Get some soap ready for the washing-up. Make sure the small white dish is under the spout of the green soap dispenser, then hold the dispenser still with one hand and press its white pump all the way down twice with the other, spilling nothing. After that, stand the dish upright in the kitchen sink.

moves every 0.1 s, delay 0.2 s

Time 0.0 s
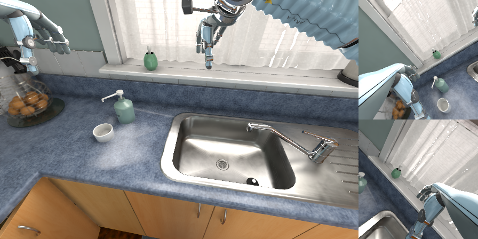C541 R524545377500600500493500600108t516523626i525655627m507655627r489656622l472656603e591525307 L425536349500600500507500400108t516477626i525345627m507345627r489344622l472344603e388540270

hold
R500502500 L500502500
R500507500e501504500 L500507500e499506500
R500514500e501510500 L500513500e500513501
R501519500e502516500 L500519500e499519501
R500523500e502519501 L500523500e499522501
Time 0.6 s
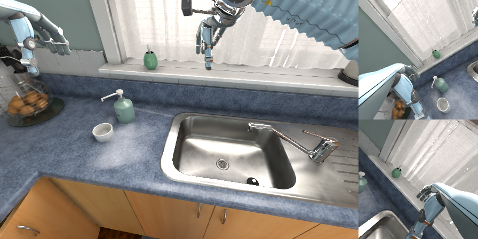C541 R524546377500600500493500600108t516523626i525655627m507655627r489656622l472656603e591524307 L425537349500600500507500400108t516477626i525345627m507345627r489344622l472344603e388539270

R500526500e502521502 L500526500e498524500
R500523500e502521502 L500523500e498521500
R500522500e501521502 L500522500e499520501
R500523500e501521503 L501523500e499522502
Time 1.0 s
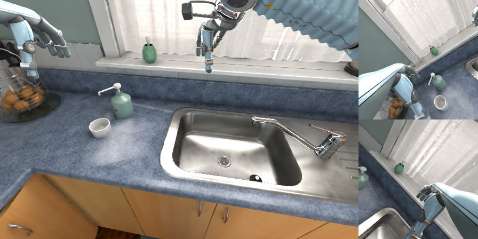C541 R524547376500600500493500600108t516523626i525655627m507655627r489656622l472656603e592523306 L425539347500600500507500400108t516477626i525345627m507345627r489344622l472344603e387540268

R500521500e501520503 L501521500e499521502
R500519500e501519503 L500519500e499519502
R500519499e501519503 L500520499499500500500e498519501
R500520499499500500500e501520503 L500520499e498519502
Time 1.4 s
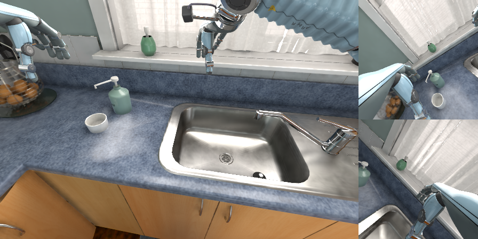C541 R524548374500600500493500600108t516523626i525655627m507655627r489656622l472656603e593523305 L426539345500600500507500400108t516477626i525345627m507345627r489344622l472344603e387540266

R501521500e501522504 L500521500e498521501
R501518500e502519503 L500518500e498518501
R500518499e502519503 L500518499e498518501
R500520499e502521504 L500520499e498520501
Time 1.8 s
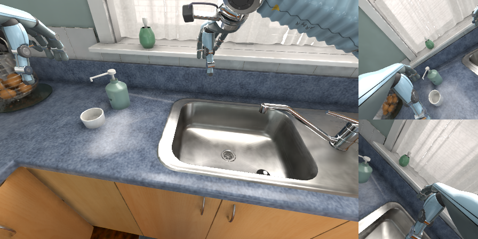C541 R524548371500600499493501600108t516523626i525655627m507655627r489656622l472656603e594523304 L426539343500600499507499400108t516477626i525345627m507345627r489344622l472344603e386540264

R500517499e502518503 L500517499e497517499
R500511499e501514503 L500511499e498512501
R500504498501500500500e500509502 L501504498501500500500e499507501
hold
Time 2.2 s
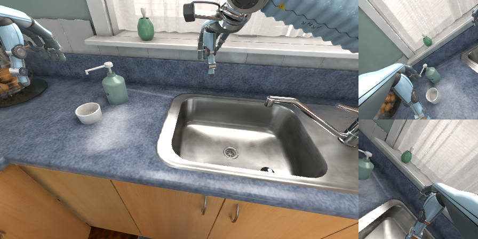C541 R524546368500600499493501600108t516523626i525655627m507655627r489656622l472656603e595522302 L426538339500600499507499400108t516477626i525345627m507345627r489344622l472344603e386539261

hold
hold
hold
L497506503
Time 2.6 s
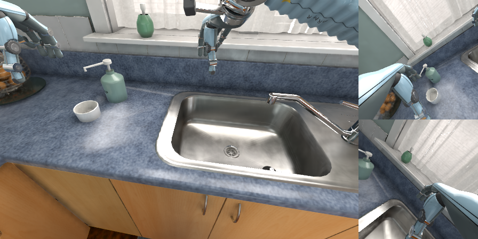C541 R524544367500600500493500600108t516523626i525655627m507655627r489656622l472656603e595522302 L426536339500600500507500400108t516477626i525345627m507345627r489344622l472344603e385538261

L493511506500499500500
L488521512500497499500
L483530517500497498500
L479538521500496498500
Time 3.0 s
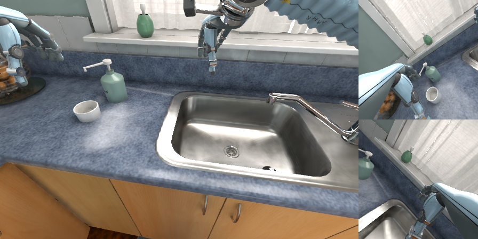C541 R524544367500600500493500600108t516523626i525655627m507655627r489656622l472656603e595522302 L424539341500600500508500400108t516477626i525345627m507345627r489344622l472344603e385539260

L476542524501495499500
L475543525501495499500
L475543526501496498500
L476544526501496498500
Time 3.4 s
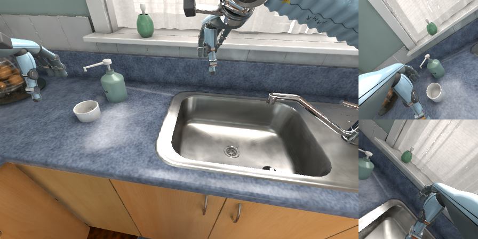C541 R524544367500600500493500600108t516523626i525655627m507655627r489656622l472656603e595522302 L415556350503600500514500401108t516477626i525345627m507345627r489344622l472344603e384548258

L476544525501495499500
L478539522501495499500
L482532519501496499500
L487522513
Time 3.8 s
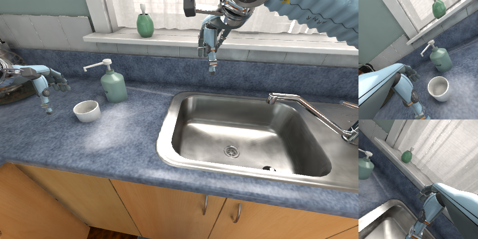C541 R524545367500600500493500600108t516523626i525655627m507655627r489656622l472656603e595522302 L404575361506600501521500402108t516477626i525345627m507345627r489344622l472344603e386558258

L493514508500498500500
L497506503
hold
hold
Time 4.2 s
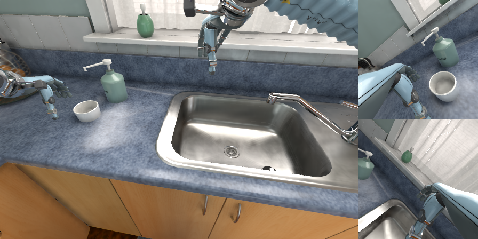C541 R524545367500600500493500600108t516523626i525655627m507655627r489656622l472656603e595522302 L399584366507600501524499403108t516477626i525345627m507345627r489344622l472344603e388564259

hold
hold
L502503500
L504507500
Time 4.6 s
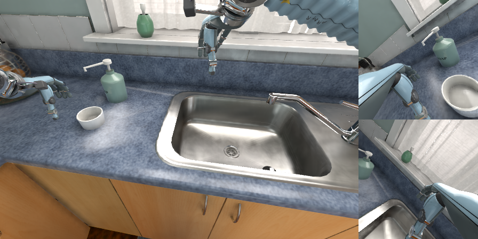C541 R524545367500600500493500600108t516523626i525655627m507655627r489656622l472656603e595522302 L399584366507600501524500403108t516477626i525345627m507345627r489344622l472344603e388564260

L508512500
L513515501
L520516502
L524515503
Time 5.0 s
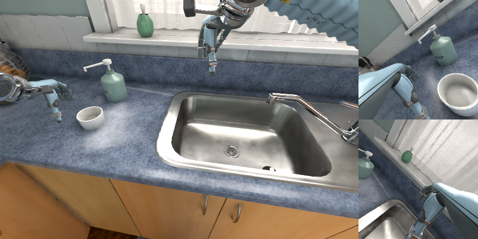C541 R524545367500600500493500600108t516523626i525655627m507655627r489656622l472656603e595522302 L401588366507600501525500403108t516477626i525345627m507345627r489344622l472344603e388565259

L525511505
L525507506
L521505505
L516504503
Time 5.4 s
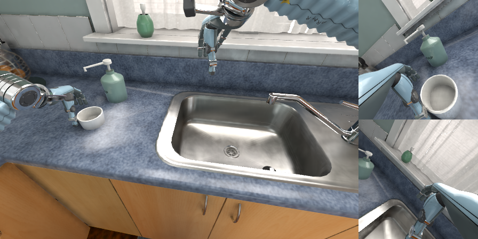C541 R524545367500600500493500600108t516523626i525655627m507655627r489656622l472656603e595522302 L411593368507600501525500403108t516477626i525345627m507345627r489344622l472344603e392570262

L510502501
L505501501
hold
L501500500
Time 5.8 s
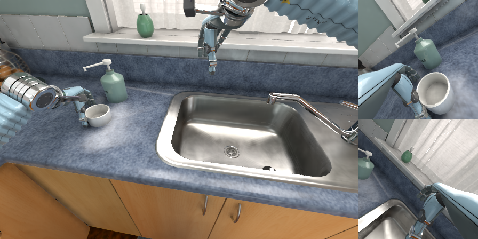C541 R524545367500600500493500600108t516523626i525655627m507655627r489656622l472656603e595522302 L417595370507600501525500403108t516477626i525345627m507345627r489344622l472344603e394573266

hold
hold
L501500497
L503500495
L507499492
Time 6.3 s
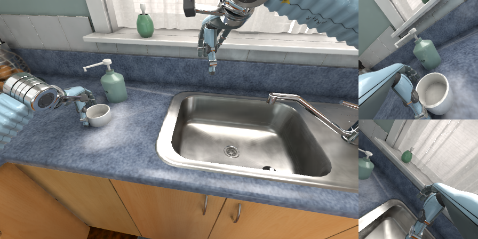C541 R524545367500600500493500600108t516523626i525655627m507655627r489656622l472656603e595522302 L418595370507600501524500403108t516477626i525345627m507345627r489344622l472344603e395573266

L512499490
L516499491
L519500493
L518499496
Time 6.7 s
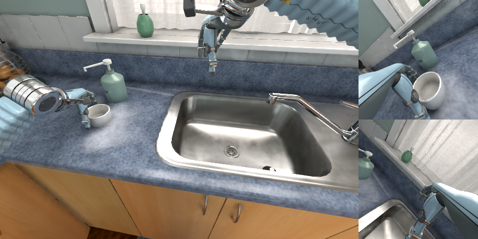C541 R524545367500600500493500600108t516523626i525655627m507655627r489656622l472656603e595522302 L422595366507600502525500403108t516477626i525345627m507345627r489344622l472344603e394574265

L515499499
L511499500
L506500500
hold
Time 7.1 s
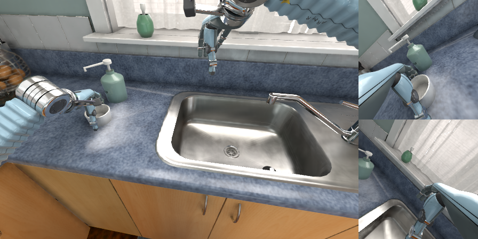C541 R524545367500600500493500600108t516523626i525655627m507655627r489656622l472656603e595522302 L429595365507600501525500403108t516477626i525345627m507345627r489344622l472344603e396575267

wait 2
Lt500492501i500512500m500512500r500512500l500506503
Lt500490502l500509503
Lt500489500i500512500m500512500r500512500l500512502
Lt500488500i500510500m500510500r500510500l500510500
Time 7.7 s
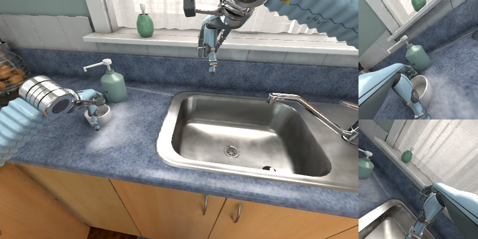C541 R524545367500600500493500600108t516523626i525655627m507655627r489656622l472656603e595522302 L430595365507600501524500403108t516476627i525348628m507348627r489347623l472346605e397575268

Lt500490500i500505500m500505500r500505500l500504499
Li500504500m500504500r500504500l500503499
Lt500504500i500501500m500500501r500505500l500504500
L501500500t500498501i499507501m500504500l500504500
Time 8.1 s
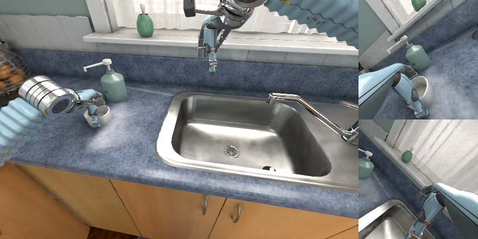C541 R524545367500600500493500600108t516523626i525655627m507655627r489656622l472656603e595522302 L430595365507600501524500403082t516462629i525363627m506363627r489362622l472360607e397575268

Lt500492502i499511501m500507500r500501500
Lt500491501m500505500r500501500
Lt500491500
hold
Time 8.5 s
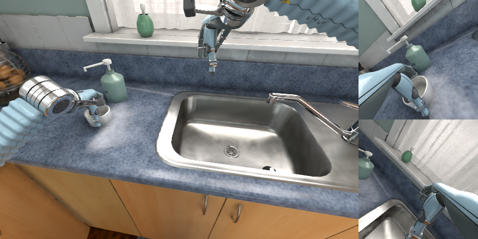C541 R524545367500600500493500600108t516523626i525655627m507655627r489656622l472656603e595522302 L430595365507600501524500403086t516464629i525362627m506362627r489365622l472364606e397575268

Lt500492501i499508501m500505500
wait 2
L500498500
L499496500
L497493503
L493490508
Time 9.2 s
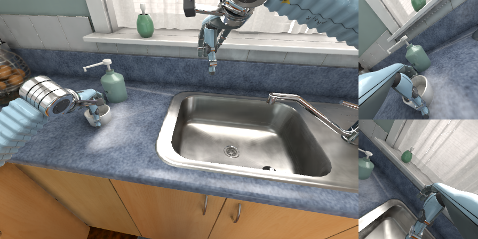C541 R524545367500600500493500600108t516523626i525655627m507655627r489656622l472656603e595522302 L430595365507600501524500403086t516464629i525361627m506360627r488365622l472364606e397575268

L488490515501498500500
L483492521
L479496526500497500500
L478501528500497500500
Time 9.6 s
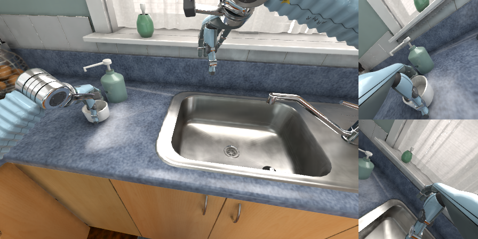C541 R524545367500600500493500600108t516523626i525655627m507655627r489656622l472656603e595522302 L427592369507600502526500403086t516463629i525361627m506360627r488365622l472364606e397573270

L482505526501497500500
L487507522501498501500
L494507515
L500506509
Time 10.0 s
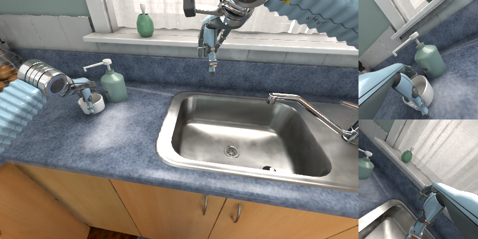C541 R524545367500600500493500600108t516523626i525655627m507655627r489656622l472656603e595522302 L418592381508600501529499404086t516463629i525361627m506360627r488365622l472364606e401571276

L502504505501499500500
L502502502
hold
hold
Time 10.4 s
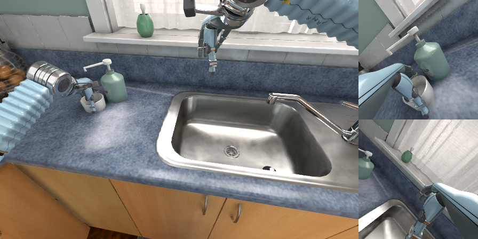C541 R524545367500600500493500600108t516523626i525655627m507655627r489656622l472656603e595522302 L417595386507600502530500405086t516463629i525361627m506360627r488365622l472364606e403572279

L500500500
hold
Lt500494500i499507501m500504500
R498501500500500501500 Lt500498500i500502500m500502500r500501500
R494502502501501502500 Lt500500501i500499500m500499500r500499500l500499500
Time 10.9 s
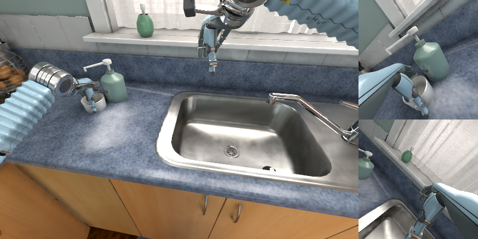C541 R524545367500600500493500600108t516523626i525655627m507655627r489656622l472656603e595522302 L417595386507600502531500405086t516464629i525361627m506360627r488365622l472364606e403572279

R489503504501501504500 Lt500501500i500497500m500497500r500497500l500496500
R484506505501501506500 Lt501499500i500495500m500495500r500495500
R479508508503502508500 Lt500510498i500487500m500488499r500483500l500483498
R474510510503503509500 L498500499t500514497m500487500r500486500l500483496
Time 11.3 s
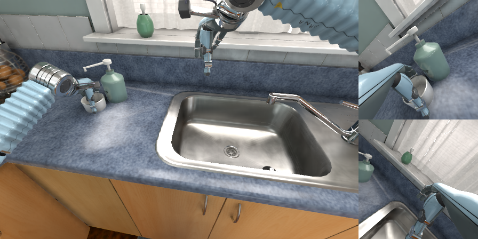C541 R521546368495600501494499600108t516523626i525655627m507655627r489656622l472656603e593523303 L417595386507600502531500405091t516465629i525358627m506358627r488363622l472361606e403572279

R470511511503503510500 L495497498t500511498i500491500m500491500l500492498
R469512511504504511500 L491493497i500497500r500495500l501500500
R468512511504504512500 L486488495l500499500
R468512511504503512500 L482483494500501500500l500499500
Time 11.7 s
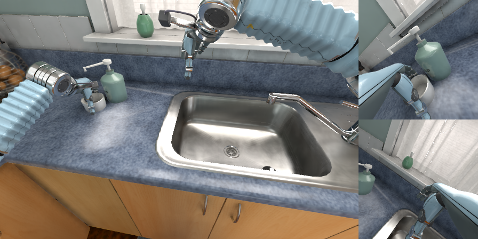C541 R508550373482598505499494600108t516523626i525655627m507655627r489656622l472656603e588528308 L416594385507600502531500405108t516477626i525345627m506345627r488348622l472346604e403572279

R468513512504503512500 L482477494501503500500l500499500
R468513512504504512500 L487473496502505500500
R468513511504504512500 L494469498504509500500e490485494
R468512511505503511500 L499467501506512501500e491486494
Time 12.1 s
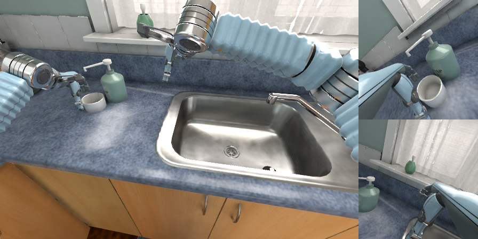C541 R493556379465593512506490599108t516523626i525655627m507655627r489656622l472656603e579535312 L409586383507600503528501404108t516477626i525344627m506345627r488344622l472344603e399568276

R468513511505503511500 L504466502507514501500
R468514512504504512500 L509466503508516500500
R468513512504504512500 L511466503508517500500
R468513511504504512500 L512468503508517500500
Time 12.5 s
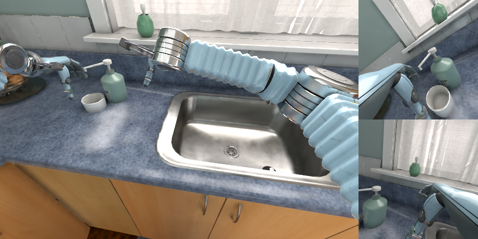C541 R478561384451585519513485598108t516523626i525655627m507655627r489656622l472656603e568543316 L409572384507599511509510401108t516477626i525344627m506345627r488344623l472345604e396562274

R468513512504503512500 L514471503508516500500
R468513512504503512500e473505501 L516475503508516501500
R470513510504504511500e473483503 L519481503508517501500
R473510509504504509500e474471502 L521488503508517500500
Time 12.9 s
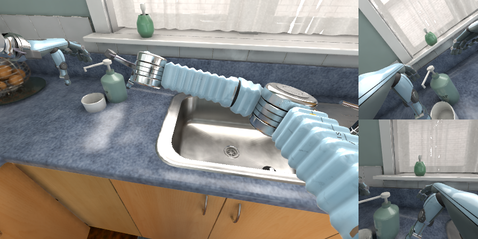C541 R463567390437574526521484596108t516523626i525655627m507655627r489656622l472656603e556552316 L415559386510597521483522404108t516477626i525344627m506345627r488344623l472345604e396559276

R479508509503503508500e476475500 L519495504507515500500
R485505507502502506500e479482499 L518499504505512501500
R491503505501501504500e485489499 L514501503504509501500
R495501502501501502500e490494499 L509501501502505500500
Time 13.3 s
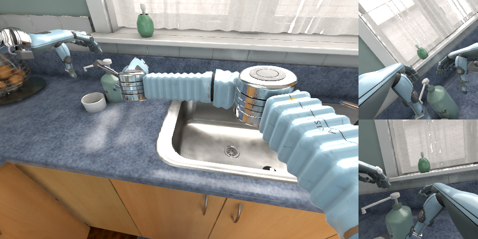C541 R451571394429563532528483594108t516523626i525655627m507655627r489656622l472656603e544543317 L423554388515595528461532414108t516477626i525344627m506345627r488344623l472345604e399559279

R498500501e495497499 L504500500501502500500
hold
hold
hold
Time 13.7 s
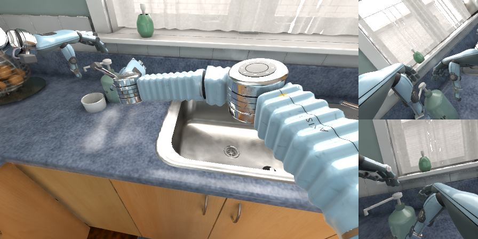C541 R449572395428561534529482594108t516523626i525655627m507655627r489656622l472656603e539540316 L427554389516594530454534418108t516477626i525344627m506345627r488344623l472345604e401560281

R498501501
R494503502 L500501499
R489506504 L500502500
R485509507e479500495 L500502500
R481512509e471497492 L500503500
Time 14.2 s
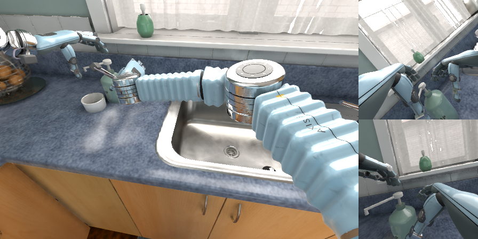C541 R447572396428561534529482594108t516523626i525655627m507655627r489656622l472656603e537541316 L427555389516594530455534418108t516477626i525344627m506345627r488344623l472345604e400561281

R479512510500500500500e466499489 L500503499
R480512509e466504487 L500503499
R483510508e467507486 L500503500
R487509506e473509487 L500503500
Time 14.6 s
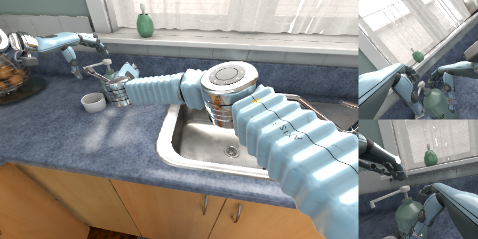C541 R440578399428561533529483594108t516523626i525655627m507655627r489656622l472656603e525541313 L427556389516594530455534418108t516477626i525344627m506345627r488344623l472345604e401561281

R491506504e479508489 L500503500
R494503502
R497501501
L501500499
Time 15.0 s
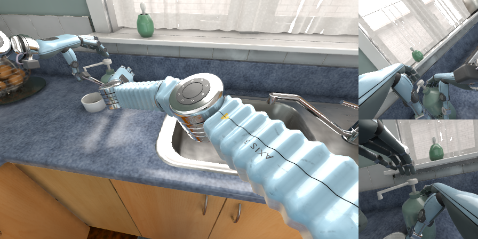C541 R433582402428561533529483594108t516523626i525655627m507655627r489656622l472656603e514545307 L426558389517594530455534418108t516477626i525344627m506345627r488344623l472345604e401562281

hold
hold
hold
hold
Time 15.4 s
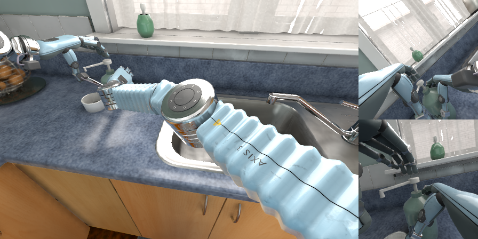C541 R432582403428561534529483594108t516523626i525655627m507655627r489656622l472656603e511546306 L426558389517594530455534418108t516477626i525344627m506345627r488344623l472345604e401562281

Rt500505500i500494500m500494500r500494500l500497503
Rt500509502i500488500m500488500r500488500l500491503
Rt500511501i500488500m500488500r500488500
Rt500510500i500488500m500488500r500488500l500489500
Rt500509501i500500501m500501500r500496500l500496499
Rt500501502i500501501m500502501
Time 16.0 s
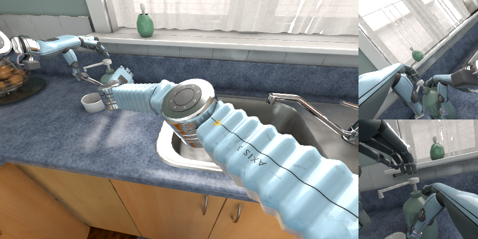C541 R433582403428561534529483594095t516533628i525644627m506644627r489643622l472646607e511546306 L426558389517594530455534418108t516477626i525344627m506345627r488344623l472345604e401562281

Ri500501500m500502500r500501500
R501499501t500502500i500497501r500499500 L500500500
hold
R501499500t500505500i500497500m500498500l500499500
Rt501505500
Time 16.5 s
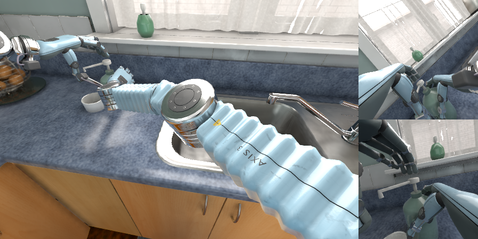C541 R432582403428561534529482594094t516533629i525644628m507644627r489641622l472643606e511546306 L426558389517594530455534418108t516477626i525344627m506345627r488344623l472345604e401562281

hold
hold
L500501499
L500504499
L500509499
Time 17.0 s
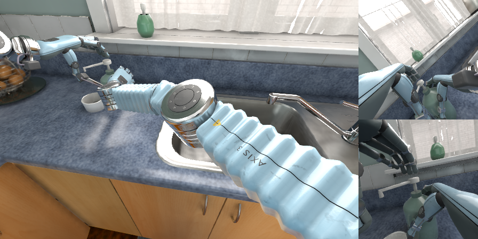C541 R432582403428561534529482594096t516532628i525644627m507645627r489641622l472642606e511546306 L426558389517594530455534418108t516477626i525344627m506345627r488344623l472345604e401562281

L500512498
L500512497
L500513497
L500515497m501503501
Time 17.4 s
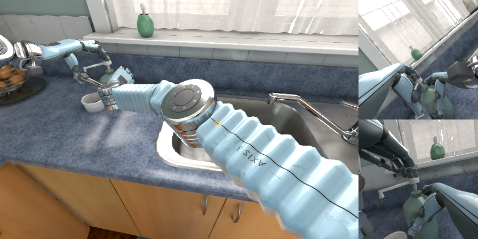C541 R432582403428561534529482594096t516532628i525644627m507645627r489641622l472642606e511546306 L426561389517594530455535418108t516477626i525344627m506344627r488344623l472345604e401565280

L500517497i499503502m501504502
L500516498m501506503
L500514498i499506503m501508503
Lm501510504
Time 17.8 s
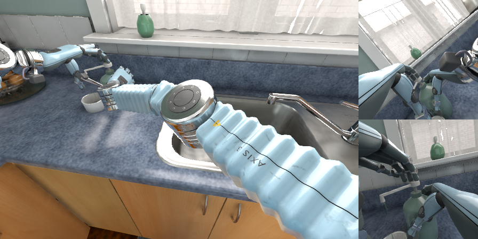C541 R432583403428561534529482594096t516532628i525645627m507645627r489641622l472642606e511546306 L426565388517593533455537418108t516477626i525341625m506339625r488344623l472345604e400568277

Li499508504m501512504
Li499509504m501513504
R500499500 L500511499i499510504m501514504
R499499500 L499511498i499511504m501515505
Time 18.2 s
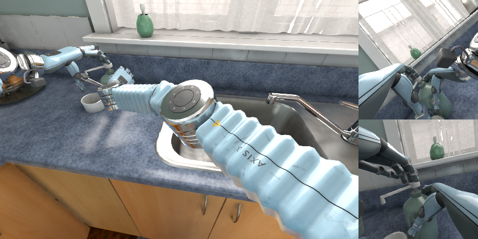C541 R432583403428561534529482594096t516533628i525645627m507645627r489642622l472642606e511546306 L425566388518592534455538419108t516477626i525340626m506338625r488344623l472345604e400569277

Li499511504m500515505
L498510498i499511504m500516505
L499508499i499511504
R499499500 L500503500m500516504
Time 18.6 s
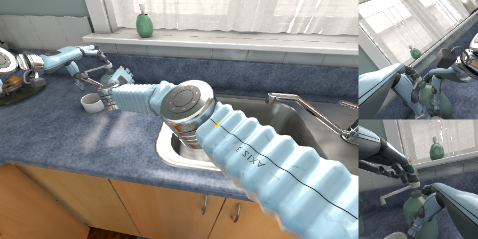C541 R432582403428561534529482594096t516533628i525645627m506645627r489642622l472642606e511546306 L425565388518592534456539419108t516477626i525342627m507341626r488344623l472345604e400569277

L501496502m500516504
R500499500 L501492502i500508502
L501490502i500505501
R501499500 L502490501i501501500m500507501
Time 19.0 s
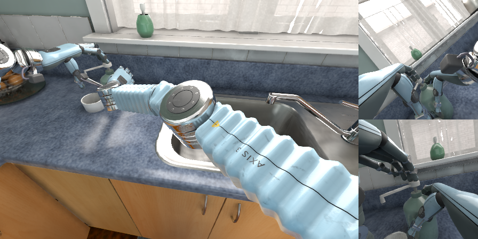C541 R432582403428561534529482594096t516533628i525645627m506645627r489642622l472642606e511546306 L426563389518593533455538419108t516477626i524348629m506347628r488344623l472345604e400567278

L501493500i501496499m500503500
Li500493498m500498500
R500499499 L500500500i500494498m500494499
R501499500 L501504500i500496499m500491498
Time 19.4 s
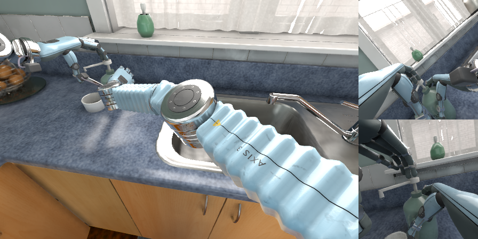C541 R432582403428561534529482594096t516533628i525645627m506645627r489642622l472642606e511546306 L426559389517594531455535418107t516477626i525352629m506356630r488344623l472345604e401563280

R502499500 L502509499m500492498
L501512498
L500514497m500497499
L500515497
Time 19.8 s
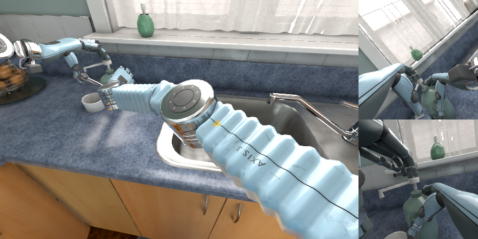C541 R432583403428561534529482594096t516533628i525645627m506645627r489642622l472642606e511546306 L426560389517594530455535418108t516477626i525345628m507347628r488344623l472345604e401564280

L500516498i500501500
L500517499
L500515499i500504501m500504502
L500514500m500505503
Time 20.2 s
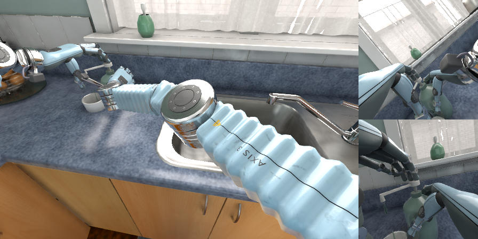C541 R432583403428561534529482594096t516533628i525645627m506645627r489642622l472642606e511546306 L426564388517593532455537419108t516477626i525342626m507341625r488344623l472345604e400568278

Li500506503m499506504
Li499507503m499507504
L500511500m499508504
Li499508503m499509504
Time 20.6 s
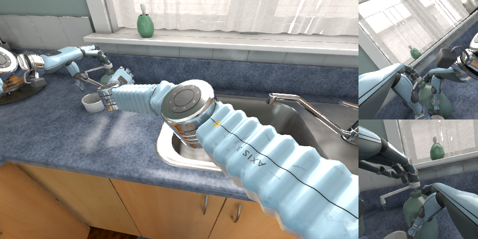C541 R432583403428561534529482594096t516532628i525645627m506645627r489642622l472642606e511546306 L426566388518592534455538419108t516477626i525341626m507340625r488344623l472345604e400569277

Lm499510504
Rt501507501i499496501m500498500r500499500 L499511501i500509503m499511504
L498509501i500509504m499512505
L498505500
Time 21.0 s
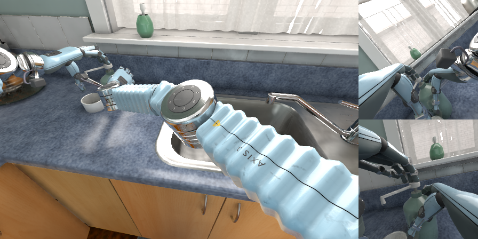C541 R432583403428561534529482594096t516532628i525645627m506645627r489642622l472642606e511546306 L426565388518592534455539419108t516477626i525342626m507340626r488344623l472345604e400569277

L498499500i500509504m499513505
L499493501
L500489502m500512503
L501487502
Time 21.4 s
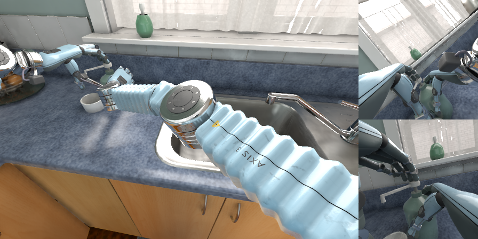C541 R432582402428561534529482594096t516533627i524645627m506646627r488642622l472642606e511546306 L426563388518593533455538419108t516477626i525345628m506343628r488344623l472345604e400568278

L501488501i499501500m500506500
R502499500 L502491501i500496498m500501499
L502493500i500494498m500493498
R501499500 Li500495498m501491498
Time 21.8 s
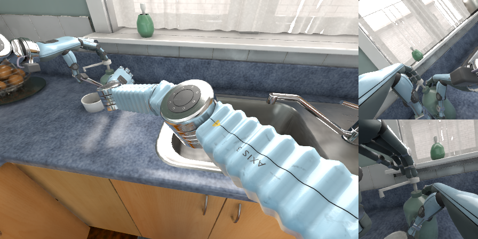C541 R432582402428561534529482594096t516533627i524645627m506646627r488642622l472642606e511546306 L426558389517594530455535418108t516477626i525352630m506354630r488344623l472345604e401563280

R502499500 L502499500i500497499
R502499500
hold
hold
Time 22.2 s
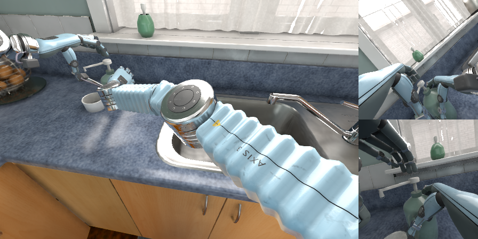C541 R432582403428561534529482594096t516533627i524645627m506646627r488642622l472642606e512546306 L427557389517594530454534418108t516477626i525346628m507346628r488344623l472345604e401562281

L501499499
L501499499
R500499499 L500499498
hold
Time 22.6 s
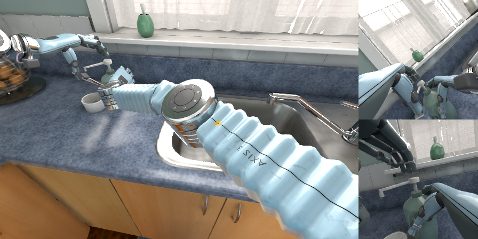C541 R433583403428561534529482594096t516533627i524645627m506646627r488642622l472642606e512546306 L427557389517594530454534418108t516477626i525345628m507346628r488344623l472345604e401562281

hold
R501499500
Rt500504501i500497501m500498501r500499500 L500499500
Rt500501500i500499500m500499500r500499500 L500496500
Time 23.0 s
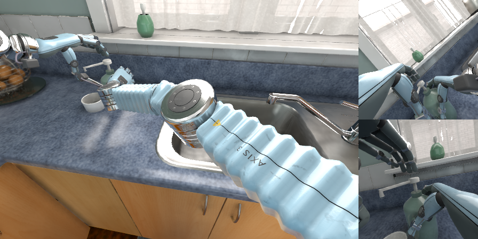C541 R432583403428561534529482594096t516533627i524645627m506646627r488642622l472642606e511546306 L427557389517594530455534418108t516477626i525345628m507346628r488344623l472345604e401562281

Rt500499501i500502500m500502500r500502500l500502500 L498494499499498500500
Rt501501500i500504500m500504500r500504500l500502501 L493492497498495500500
Rt501498500i500508500m500508500r500512500l500506501 L488493495497492499500
R501498499t500490497i500508500m500508500r500508500l500513496 L482496494495489499500
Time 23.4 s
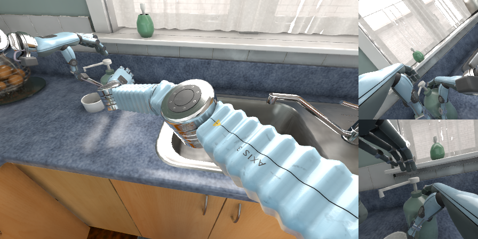C541 R432582403428561534529482594098t516532627i525646627m506646627r488643622l472642606e511546306 L426556389516594530456534417108t516477626i525345628m507346628r488344623l472345604e400561281

R503497499t500490498r500507500l501508498 L478501493494486499500
R506495497t500490498r500504500l501501500 L478507493493484500500
R511491494t500497500l500501500 L480515494492484500500
R518486491t500499500 L482522495492484499500
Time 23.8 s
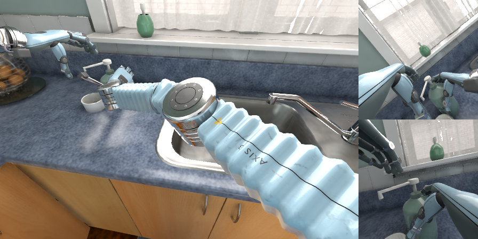C541 R433582403428561534529482594108t516524626i525655627m506655627r488653622l472655603e512545307 L418554386513596525470528409108t516477626i525345628m507346628r488344623l472345604e397559277

R524483488t500499499l500501499 L484527495493484499500
R530481487 L484529495493484500500e496504493
R535480486499499500500 L484530496492483500500e498502496
R540480486498498499500 L485529496492484500500
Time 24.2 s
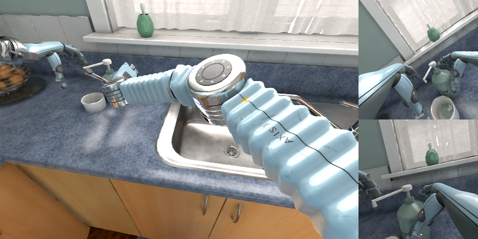C541 R440576399428561534530482594108t517523626i525656627m506655627r488656622l472655603e524536312 L409563384509598517495517402108t516477626i525345628m507346628r488344623l472345604e394560273

R545480487l500500501 L486527496492485500500
R548481488497498498500 L488524497493487500500
R549481488496498498500 L491519497495490500500
R550482488497498498500l500502499e549474489 L494512498497493500500
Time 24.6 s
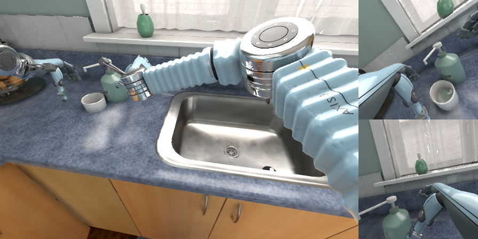C541 R457568394428561533528483594108t517525627i525656627m506655627r488656622l472654604e545525316 L402577381507600507519505402108t516477626i525345628m507346628r488344623l472345604e394561272

R550481488497497497500 L497506499499496500500
R550482489496497497500 L499502499
R550482489497498498500
R550482489497498498500 L500499499500500501500
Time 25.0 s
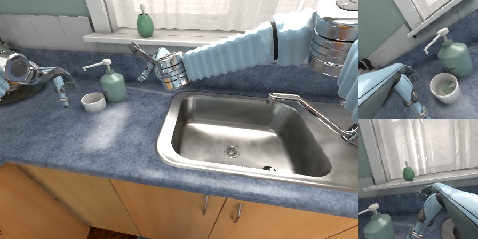C541 R479560388429565528525486596108t517524626i525656627m506655627r488656622l472655604e567513312 L399582381507600503530500405108t516477626i525345628m507346628r488344623l472345604e395563273

R550482489497498498500e542481470
R550481489497498498500
R550481488497498497500
R550482489497498497500
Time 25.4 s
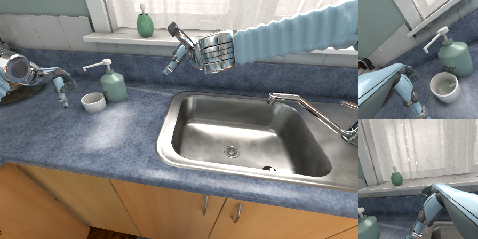C541 R501552384431568523522489597108t517524626i525656627m506655627r488656622l473655604e587506301 L399583380507600502531500405108t516477626i525345628m507346628r488344623l472345604e395563273

R550482489497498498500
R550481489497498498500e527491461
R549481489497498498500e523492462
R549481489497499498500
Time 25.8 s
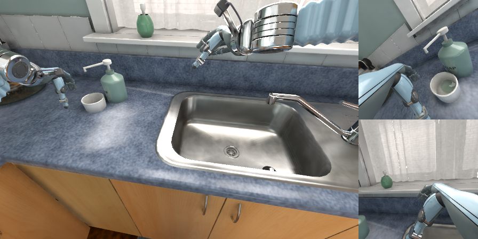C541 R523544379432571519519493598108t517524626i525656627m506655627r488656622l473655604e603502285 L399583380507600502530500405108t516477626i525345628m507346628r488344623l472345604e395563273

R550482489497499497500 L500500500
R550482489497498497500
R546483490497498497500
R540485491498498498500
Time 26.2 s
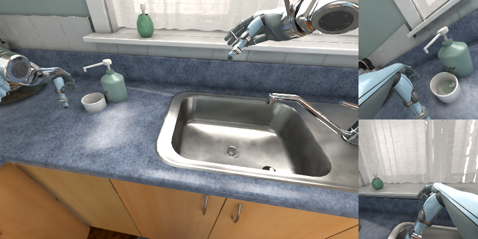C541 R545536374434574514517497598108t517524626i525656627m506655627r488656622l473655604e613501269 L399583381507600502531500405108t516477626i525345628m507346628r488344623l472345604e395563273

R532488492498498498500
R522492494
R512495497
hold
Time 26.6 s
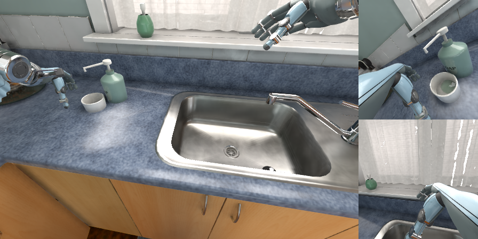C541 R563530370436576510514500599108t517524626i525656627m506655627r488656622l473655604e619506260 L399583381507600502530500405108t516477626i525345628m507346628r488344623l472345604e395563273

hold
hold
hold
hold
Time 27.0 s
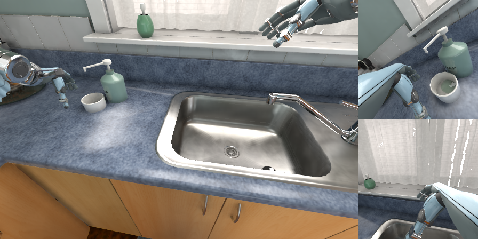C541 R566529370436576509514500599108t517524626i525656627m506655627r488656622l473655604e620507259 L399583381507600502531500405108t516477626i525345628m507346628r488344623l472345604e395563273

L500500500
hold
hold
L501503500
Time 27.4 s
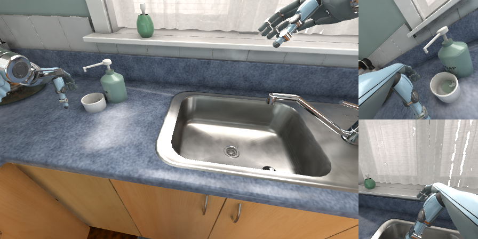C541 R566529370436577509514500599108t517524626i525656627m506655627r488656622l473655604e620507259 L399583381506600502531500405108t516477626i525345628m507346628r488344623l472345604e395563273

L503507501
L507512502
L512515503
L518516505
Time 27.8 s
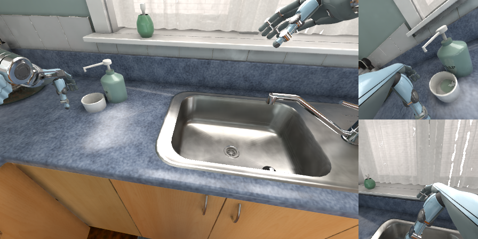C541 R566529370436577509514500599108t517524626i525656627m506655627r488656622l473655604e620507259 L399585381506600502531500405108t516477626i525345628m507346628r488344623l472345604e395564273

L522515506
L524511507
L524507507
L521505506
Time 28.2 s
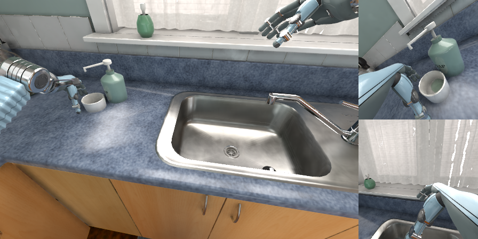C541 R566529370436577509514500599108t517524626i525656627m506655627r488656622l473655604e620507259 L407591383506600502531500405108t516477626i525345628m507346628r488344623l472345604e398568275

L515504504
L509502502
L505501501
hold
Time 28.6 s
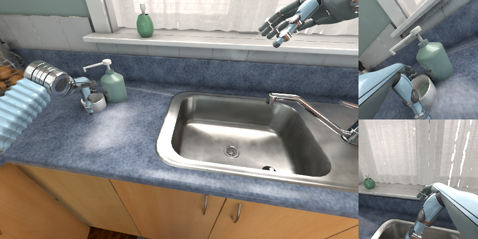C541 R566529370436577509514500599108t517524626i525656627m506655627r488656622l473655604e620507259 L415594386506600502531500405108t516477626i525345628m507346628r488344623l472345604e402570279

hold
hold
Lt500492502i500512500m500511500r500512500l500509502
Lt500490503l500511502
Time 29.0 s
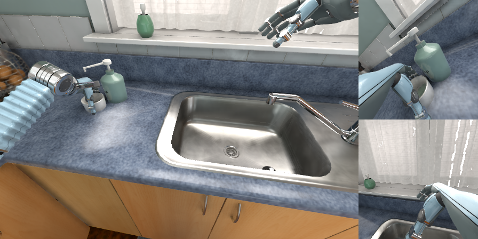C541 R566529370436577509514500599108t517524626i525656627m506655627r488656622l473655604e620507259 L417595386506600502531500405108t516477626i525345628m507346628r488344623l472345604e403570279

Lt500489500i500511500m500511500r500512500l500512501
Lt500490499i500510500m500510500r500510500l500504499
Lt500490499i500504500m500504500r500505500l500504499
Li500504500m500504500r500504500
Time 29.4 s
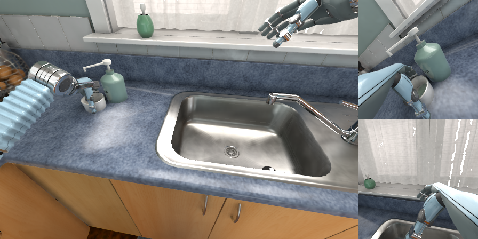C541 R566529370436577509514500599108t517524626i525656627m506655627r488656622l473655604e620507259 L417595386506600502531500405094t516468629i525357628m507357628r488356622l473357607e403570279

Lt500499501i500502500m500501500r500503500l500504500
Lt500498502i500508501m500506500r500501500
Lt500494503i499511502m500507500r500502500
Lt500492501r500502500
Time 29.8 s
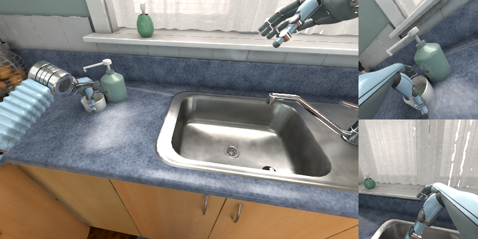C541 R566529370436577509514500599108t517524626i525656627m506655627r488656622l473655604e620507259 L417595386506600503531500405089t516464628i525358627m507358627r488363622l473362606e403571279

hold
Lt500493499m500504500r500502500
hold
hold
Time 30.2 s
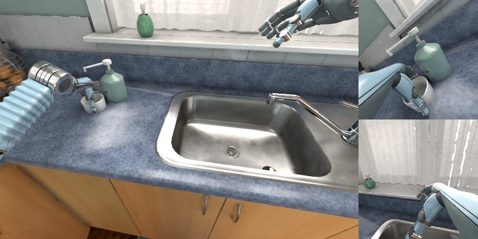C541 R566529370436577509514500599108t517524626i525656627m506655627r488656622l473655604e620507259 L417594386506600503531501405085t516463629i525363628m507362627r488365622l473363606e403571279

hold
hold
L499498499
L499496498
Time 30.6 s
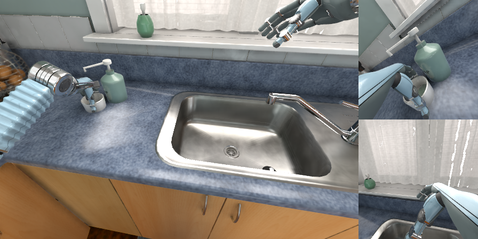C541 R566529370436577509514500599108t517524626i525656627m506655627r488656622l473655604e620507259 L417594386506600503531501405088t516465627i525361628m507360627r488365622l473363606e403571279

L499493494
L499491489
L499490484
L499491482
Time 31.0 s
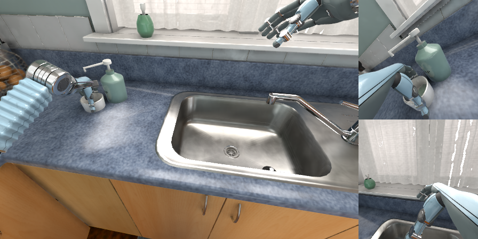C541 R566529370436577509514500599108t517524626i525656627m506655627r488656622l473655604e620507259 L417593385506600502531500405088t516465627i525361628m507360627r488365622l473363606e402570278

L499493486
L500496491
L500497496
hold
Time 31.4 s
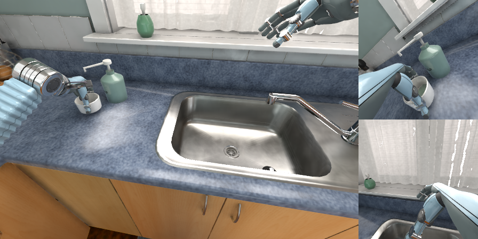C541 R566529370436576509514500599108t517524626i525656627m506655627r488656622l473655604e620507259 L416590378506600503531501405088t516465627i525361628m507360627r488365622l473363606e398570274

hold
hold
hold
hold
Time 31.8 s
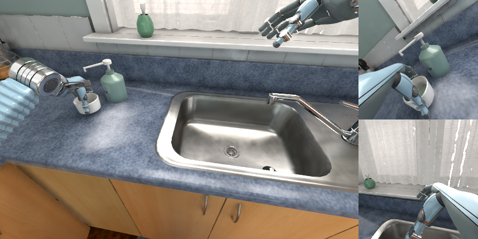C541 R566529370436577509514500599108t517524626i525656627m506655627r488656622l473655604e620507259 L416589377507600503531500405088t516465627i525361628m507360627r488365622l473363606e398569273

hold
hold
hold
L504498496
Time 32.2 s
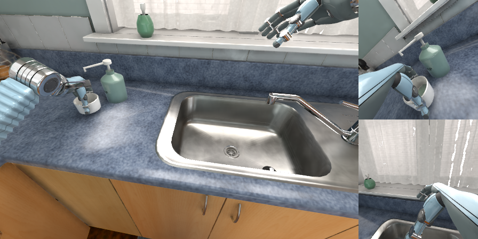C541 R566529370436577509514500599108t517524626i525656627m506655627r488656622l473655604e620507259 L416589377507600502531500405088t516465627i525361628m507360627r488365622l473363606e398569273

L509495492500501500500
L516491487500502500500
L523488483500503500500
L532487481499504500500e499496501
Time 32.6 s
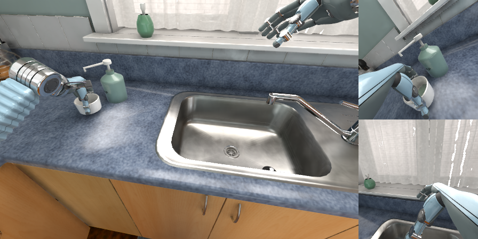C541 R566529370436577509514500599108t517524626i525656627m506655627r488656622l473655604e620507259 L418589376506600502530500405088t516465627i525361628m507360627r488365622l473363606e397569273

L540487481499504500500e503496507
L547489485500505500500e509499514
L551491491500506500500
L553494494499506499500
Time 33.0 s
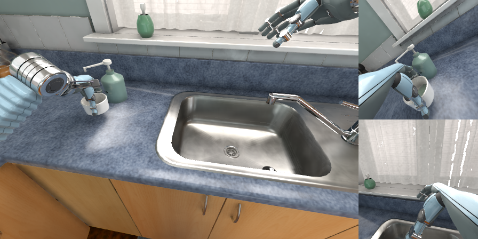C541 R566529370436577509514500599108t517524626i525656627m506655627r488656622l473655604e620507259 L431584368506600502525500403088t516465627i525361628m507360627r488365622l473363606e397568274

L555494496499506499500
L555495497500506500500
L555495497500506500500
L555496497500506500500
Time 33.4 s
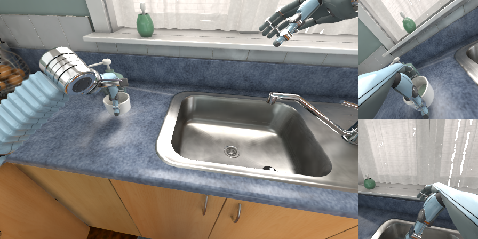C541 R566528369436577509514500599108t517524626i525656627m506655627r488656622l473655604e620507259 L454580365507600501517500401088t516465627i525361628m507360627r488365622l473363606e406569283

L555497498500506499500
L555498499500506499500
L554500500500506500500e535496519
L554502502500506500500e536495517
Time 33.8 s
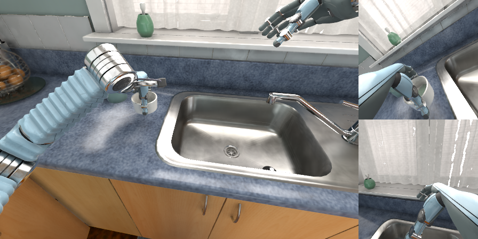C541 R566528369436577509514500599108t517524626i525656627m506655627r488656622l473655604e620507259 L478579365507600501508500400088t516465627i525361628m507360627r488365622l473363606e420570294

L554504504500506499500e537497515
L554506504500506499500e538498513
L553506505501506500500e539497510
L551509505501505500500e537498507
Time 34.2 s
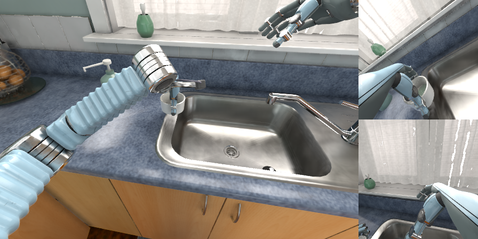C541 R566529370436577509514500599108t517524626i525656627m506655627r488656622l473655604e620507259 L503580366507600499500499400088t516465627i525361628m507360627r488365622l473363606e436568302

L548513505501505499500
L542520507501504499500t501489501i499508500
L536526508500504499500
R500499499 L531532509500503499500
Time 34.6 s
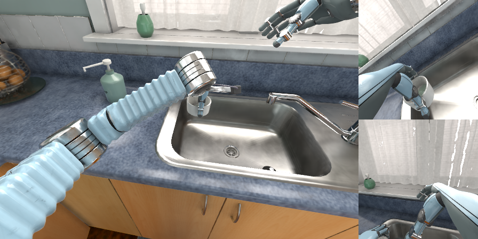C541 R566529370436577509514500599108t517524626i525656627m506655627r488656622l473655604e620507259 L525585368506600499492499400088t516465627i525361628m507360627r488365622l473363606e452567306

L527536509501502499500
L522539508501502499500
L516540507
L510541506e510513492
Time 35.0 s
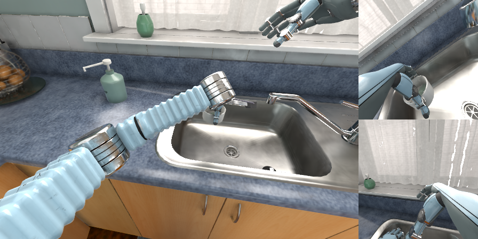C541 R566528369436577509514500599108t517524626i525656627m506655627r488656622l473655604e620507259 L540598372506600498487499401088t517464627i525360627m506359627r488364622l473363606e464571304

L506542504e508513492
L503540503e506514492
L501536502e505513492
L499530501
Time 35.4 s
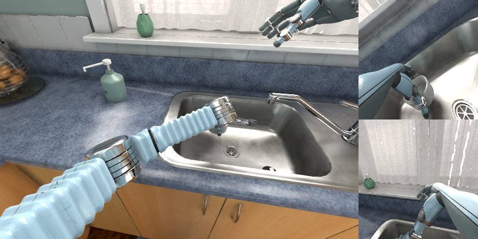C541 R566529369436577509514500599108t517524626i525656627m506655627r488656622l473655604e620507259 L546616375507600499486499401088t517464627i525360627m506359627r488364622l473363606e470576301

L498525500t499490502i499510501r501502500
L499518499
L499512500
L499507500
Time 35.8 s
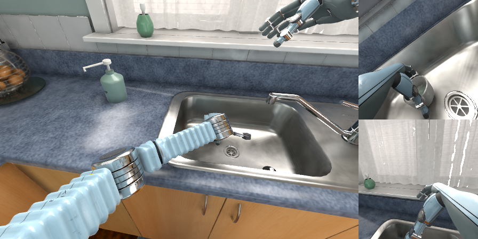C541 R566528369436577509514500599108t517524626i525656627m506655627r488656622l473655604e620507259 L546630375507600499486500401088t517464627i525360627m506359627r488364622l473363606e473581298

L499504500
hold
hold
R499500500
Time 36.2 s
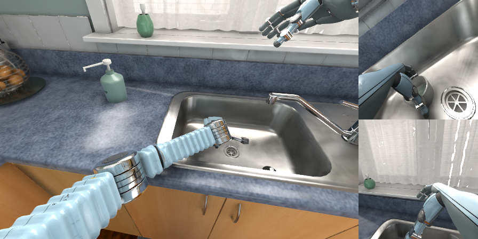C541 R566528369436576509514500599108t517524626i525656627m506655627r488656622l473655604e620507259 L546634376507600499486500401087t516463628i525360627m506359627r488364622l473363606e473582297

hold
hold
Lt500495501i499506501m500504500r500501500
Lt500499500i500501500m500501500r500501500
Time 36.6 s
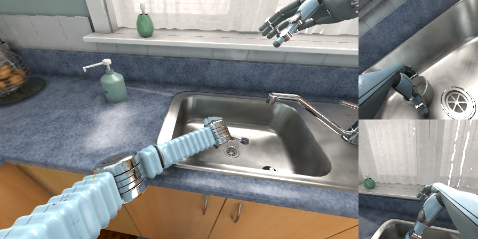C541 R566529369436576509514500599108t517524626i525656627m506655627r488656622l473655604e620507259 L546634376507600499486500401087t516463628i525360627m506359627r489364622l473363606e473582297

Lt500501501i500498500m500498500r500498500l500498500
Lt501498500i500496500m500496500r500496500l500496500
Lt501502500i500489500m500492500r500488500l500491500
Lt500509498i500489500m500487500r500486500l500484498
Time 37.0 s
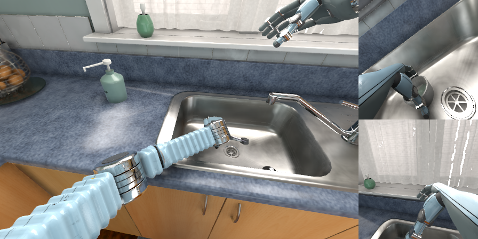C541 R566529369436576509514500599108t517524626i525656627m506655627r488656622l473655604e620507259 L546634376507600499486500401090t516465628i525358627m506358627r488363622l473363606e473583297

Lt499513498i500490500m500490500r500490500l499486496
Lt499511498i500496500r500493500l501496499
Lm500499500r500495500l500500499
hold
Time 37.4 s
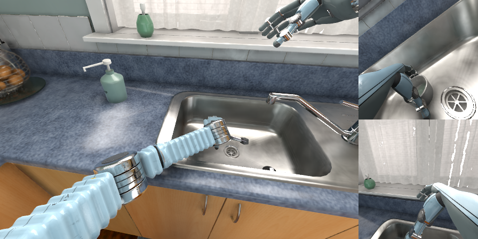C541 R566529369436576509514500599108t517524626i525656627m506655627r488656622l473655604e620507259 L546634375507600499486500401108t516472627i525346627m507346627r488349622l472344603e473582297

Ll499496497
hold
Lt500501500
hold
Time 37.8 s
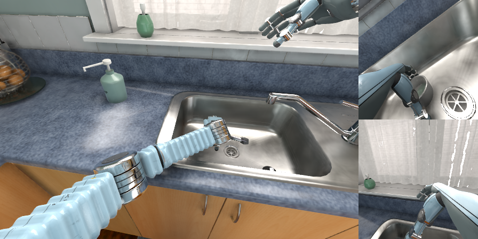C541 R566529369436576509514500599108t517524626i525656627m506655627r488656622l473655604e620507259 L546634375507600499486500401108t516476626i525345627m507345627r488344622l473347606e473582297

hold
hold
hold
L500496499
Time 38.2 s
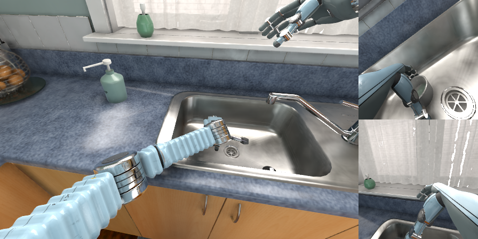C541 R566529369436576509514500599108t517524626i525656627m506655627r488656622l473655604e620507259 L546634375507600499486500401108t516477626i525345627m507345627r488344622l472345603e473582297

L500491499
L499485500
L499479500
L500470500
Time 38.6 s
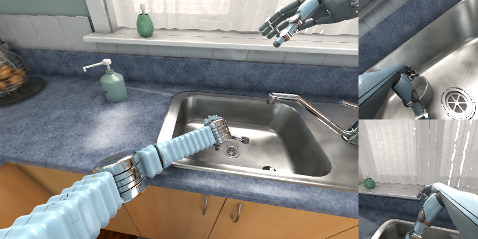C541 R566529369436576509514500599108t517524626i525656627m506655627r488656622l473655604e620507259 L546632375507600499486500401108t516477626i525345627m507345627r488344622l472345603e473582297

L500462500
L500455500e496480511
L499451500e497476512
L499448500e499475512
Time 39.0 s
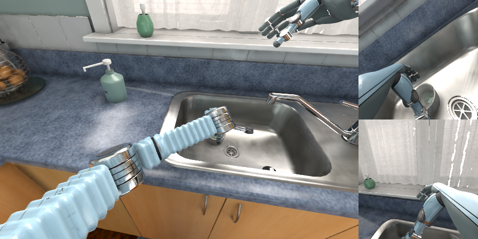C541 R566529369436576509514500599108t517524626i525656627m506655627r488656622l473655604e620507259 L546620375507600499486500401108t516477626i525345627m507345627r488344622l472345603e471578300

L500449500
L500454500
L500463499
L500475499
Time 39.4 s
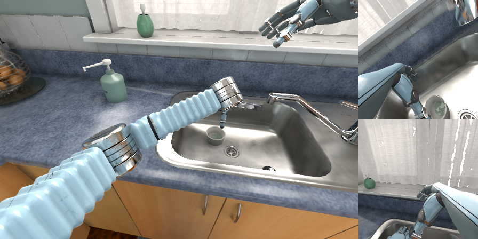C541 R566529370436577509514500599108t517524626i525656627m506655627r488656622l473655604e620507259 L546598376507600499486500401108t516477626i525345627m507345627r488344622l472345603e470568305

L500486500
hold
hold
hold
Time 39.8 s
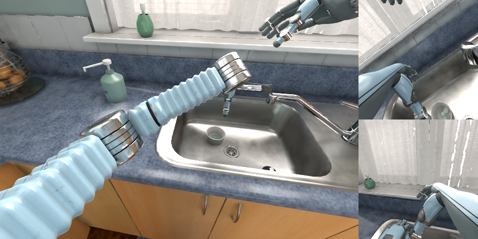C541 R566529370436576509514500599108t517524626i525656627m506655627r488656622l473655604e620507259 L546586375507600499486500401108t516477626i525345627m507345627r488344622l472345603e471562307

hold
hold
hold
hold
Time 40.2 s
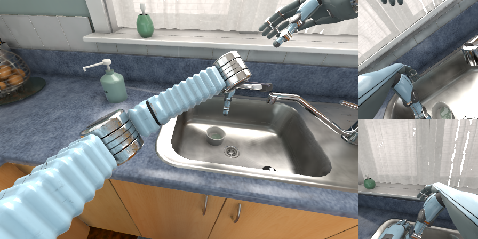C541 R566529369436576509514500599108t517524626i525656627m506655627r488656622l473655604e620507259 L546586375507600499486500401108t516477626i525345627m507345627r488344622l472345603e471562307

hold
hold
hold
hold
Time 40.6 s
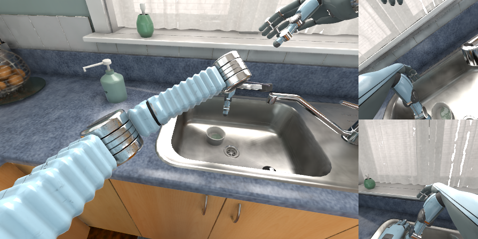C541 R566529369436576509514500599108t517524626i525656627m506655627r488656622l473655604e620507259 L546586375507600499486500401108t516477626i525345627m507345627r488344622l472345603e471562307

hold
hold
hold
hold
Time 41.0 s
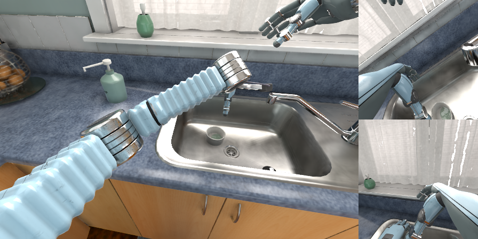C541 R566529369436576509514500599108t517524626i525656627m506655627r488656622l473655604e620507259 L546586375507600499486500401108t516477626i525345627m507345627r488344622l472345603e471562307

hold
hold
hold
hold
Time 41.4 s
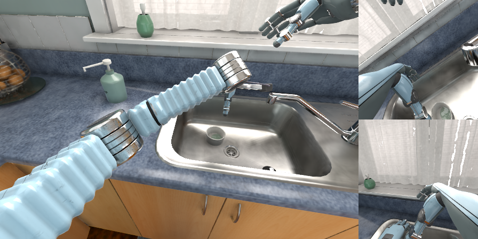C541 R566529369436576509514500599108t517524626i525656627m506655627r488656622l473655604e620507259 L546586375507600499486500401108t516477626i525345627m507345627r488344622l472345603e471562307

done
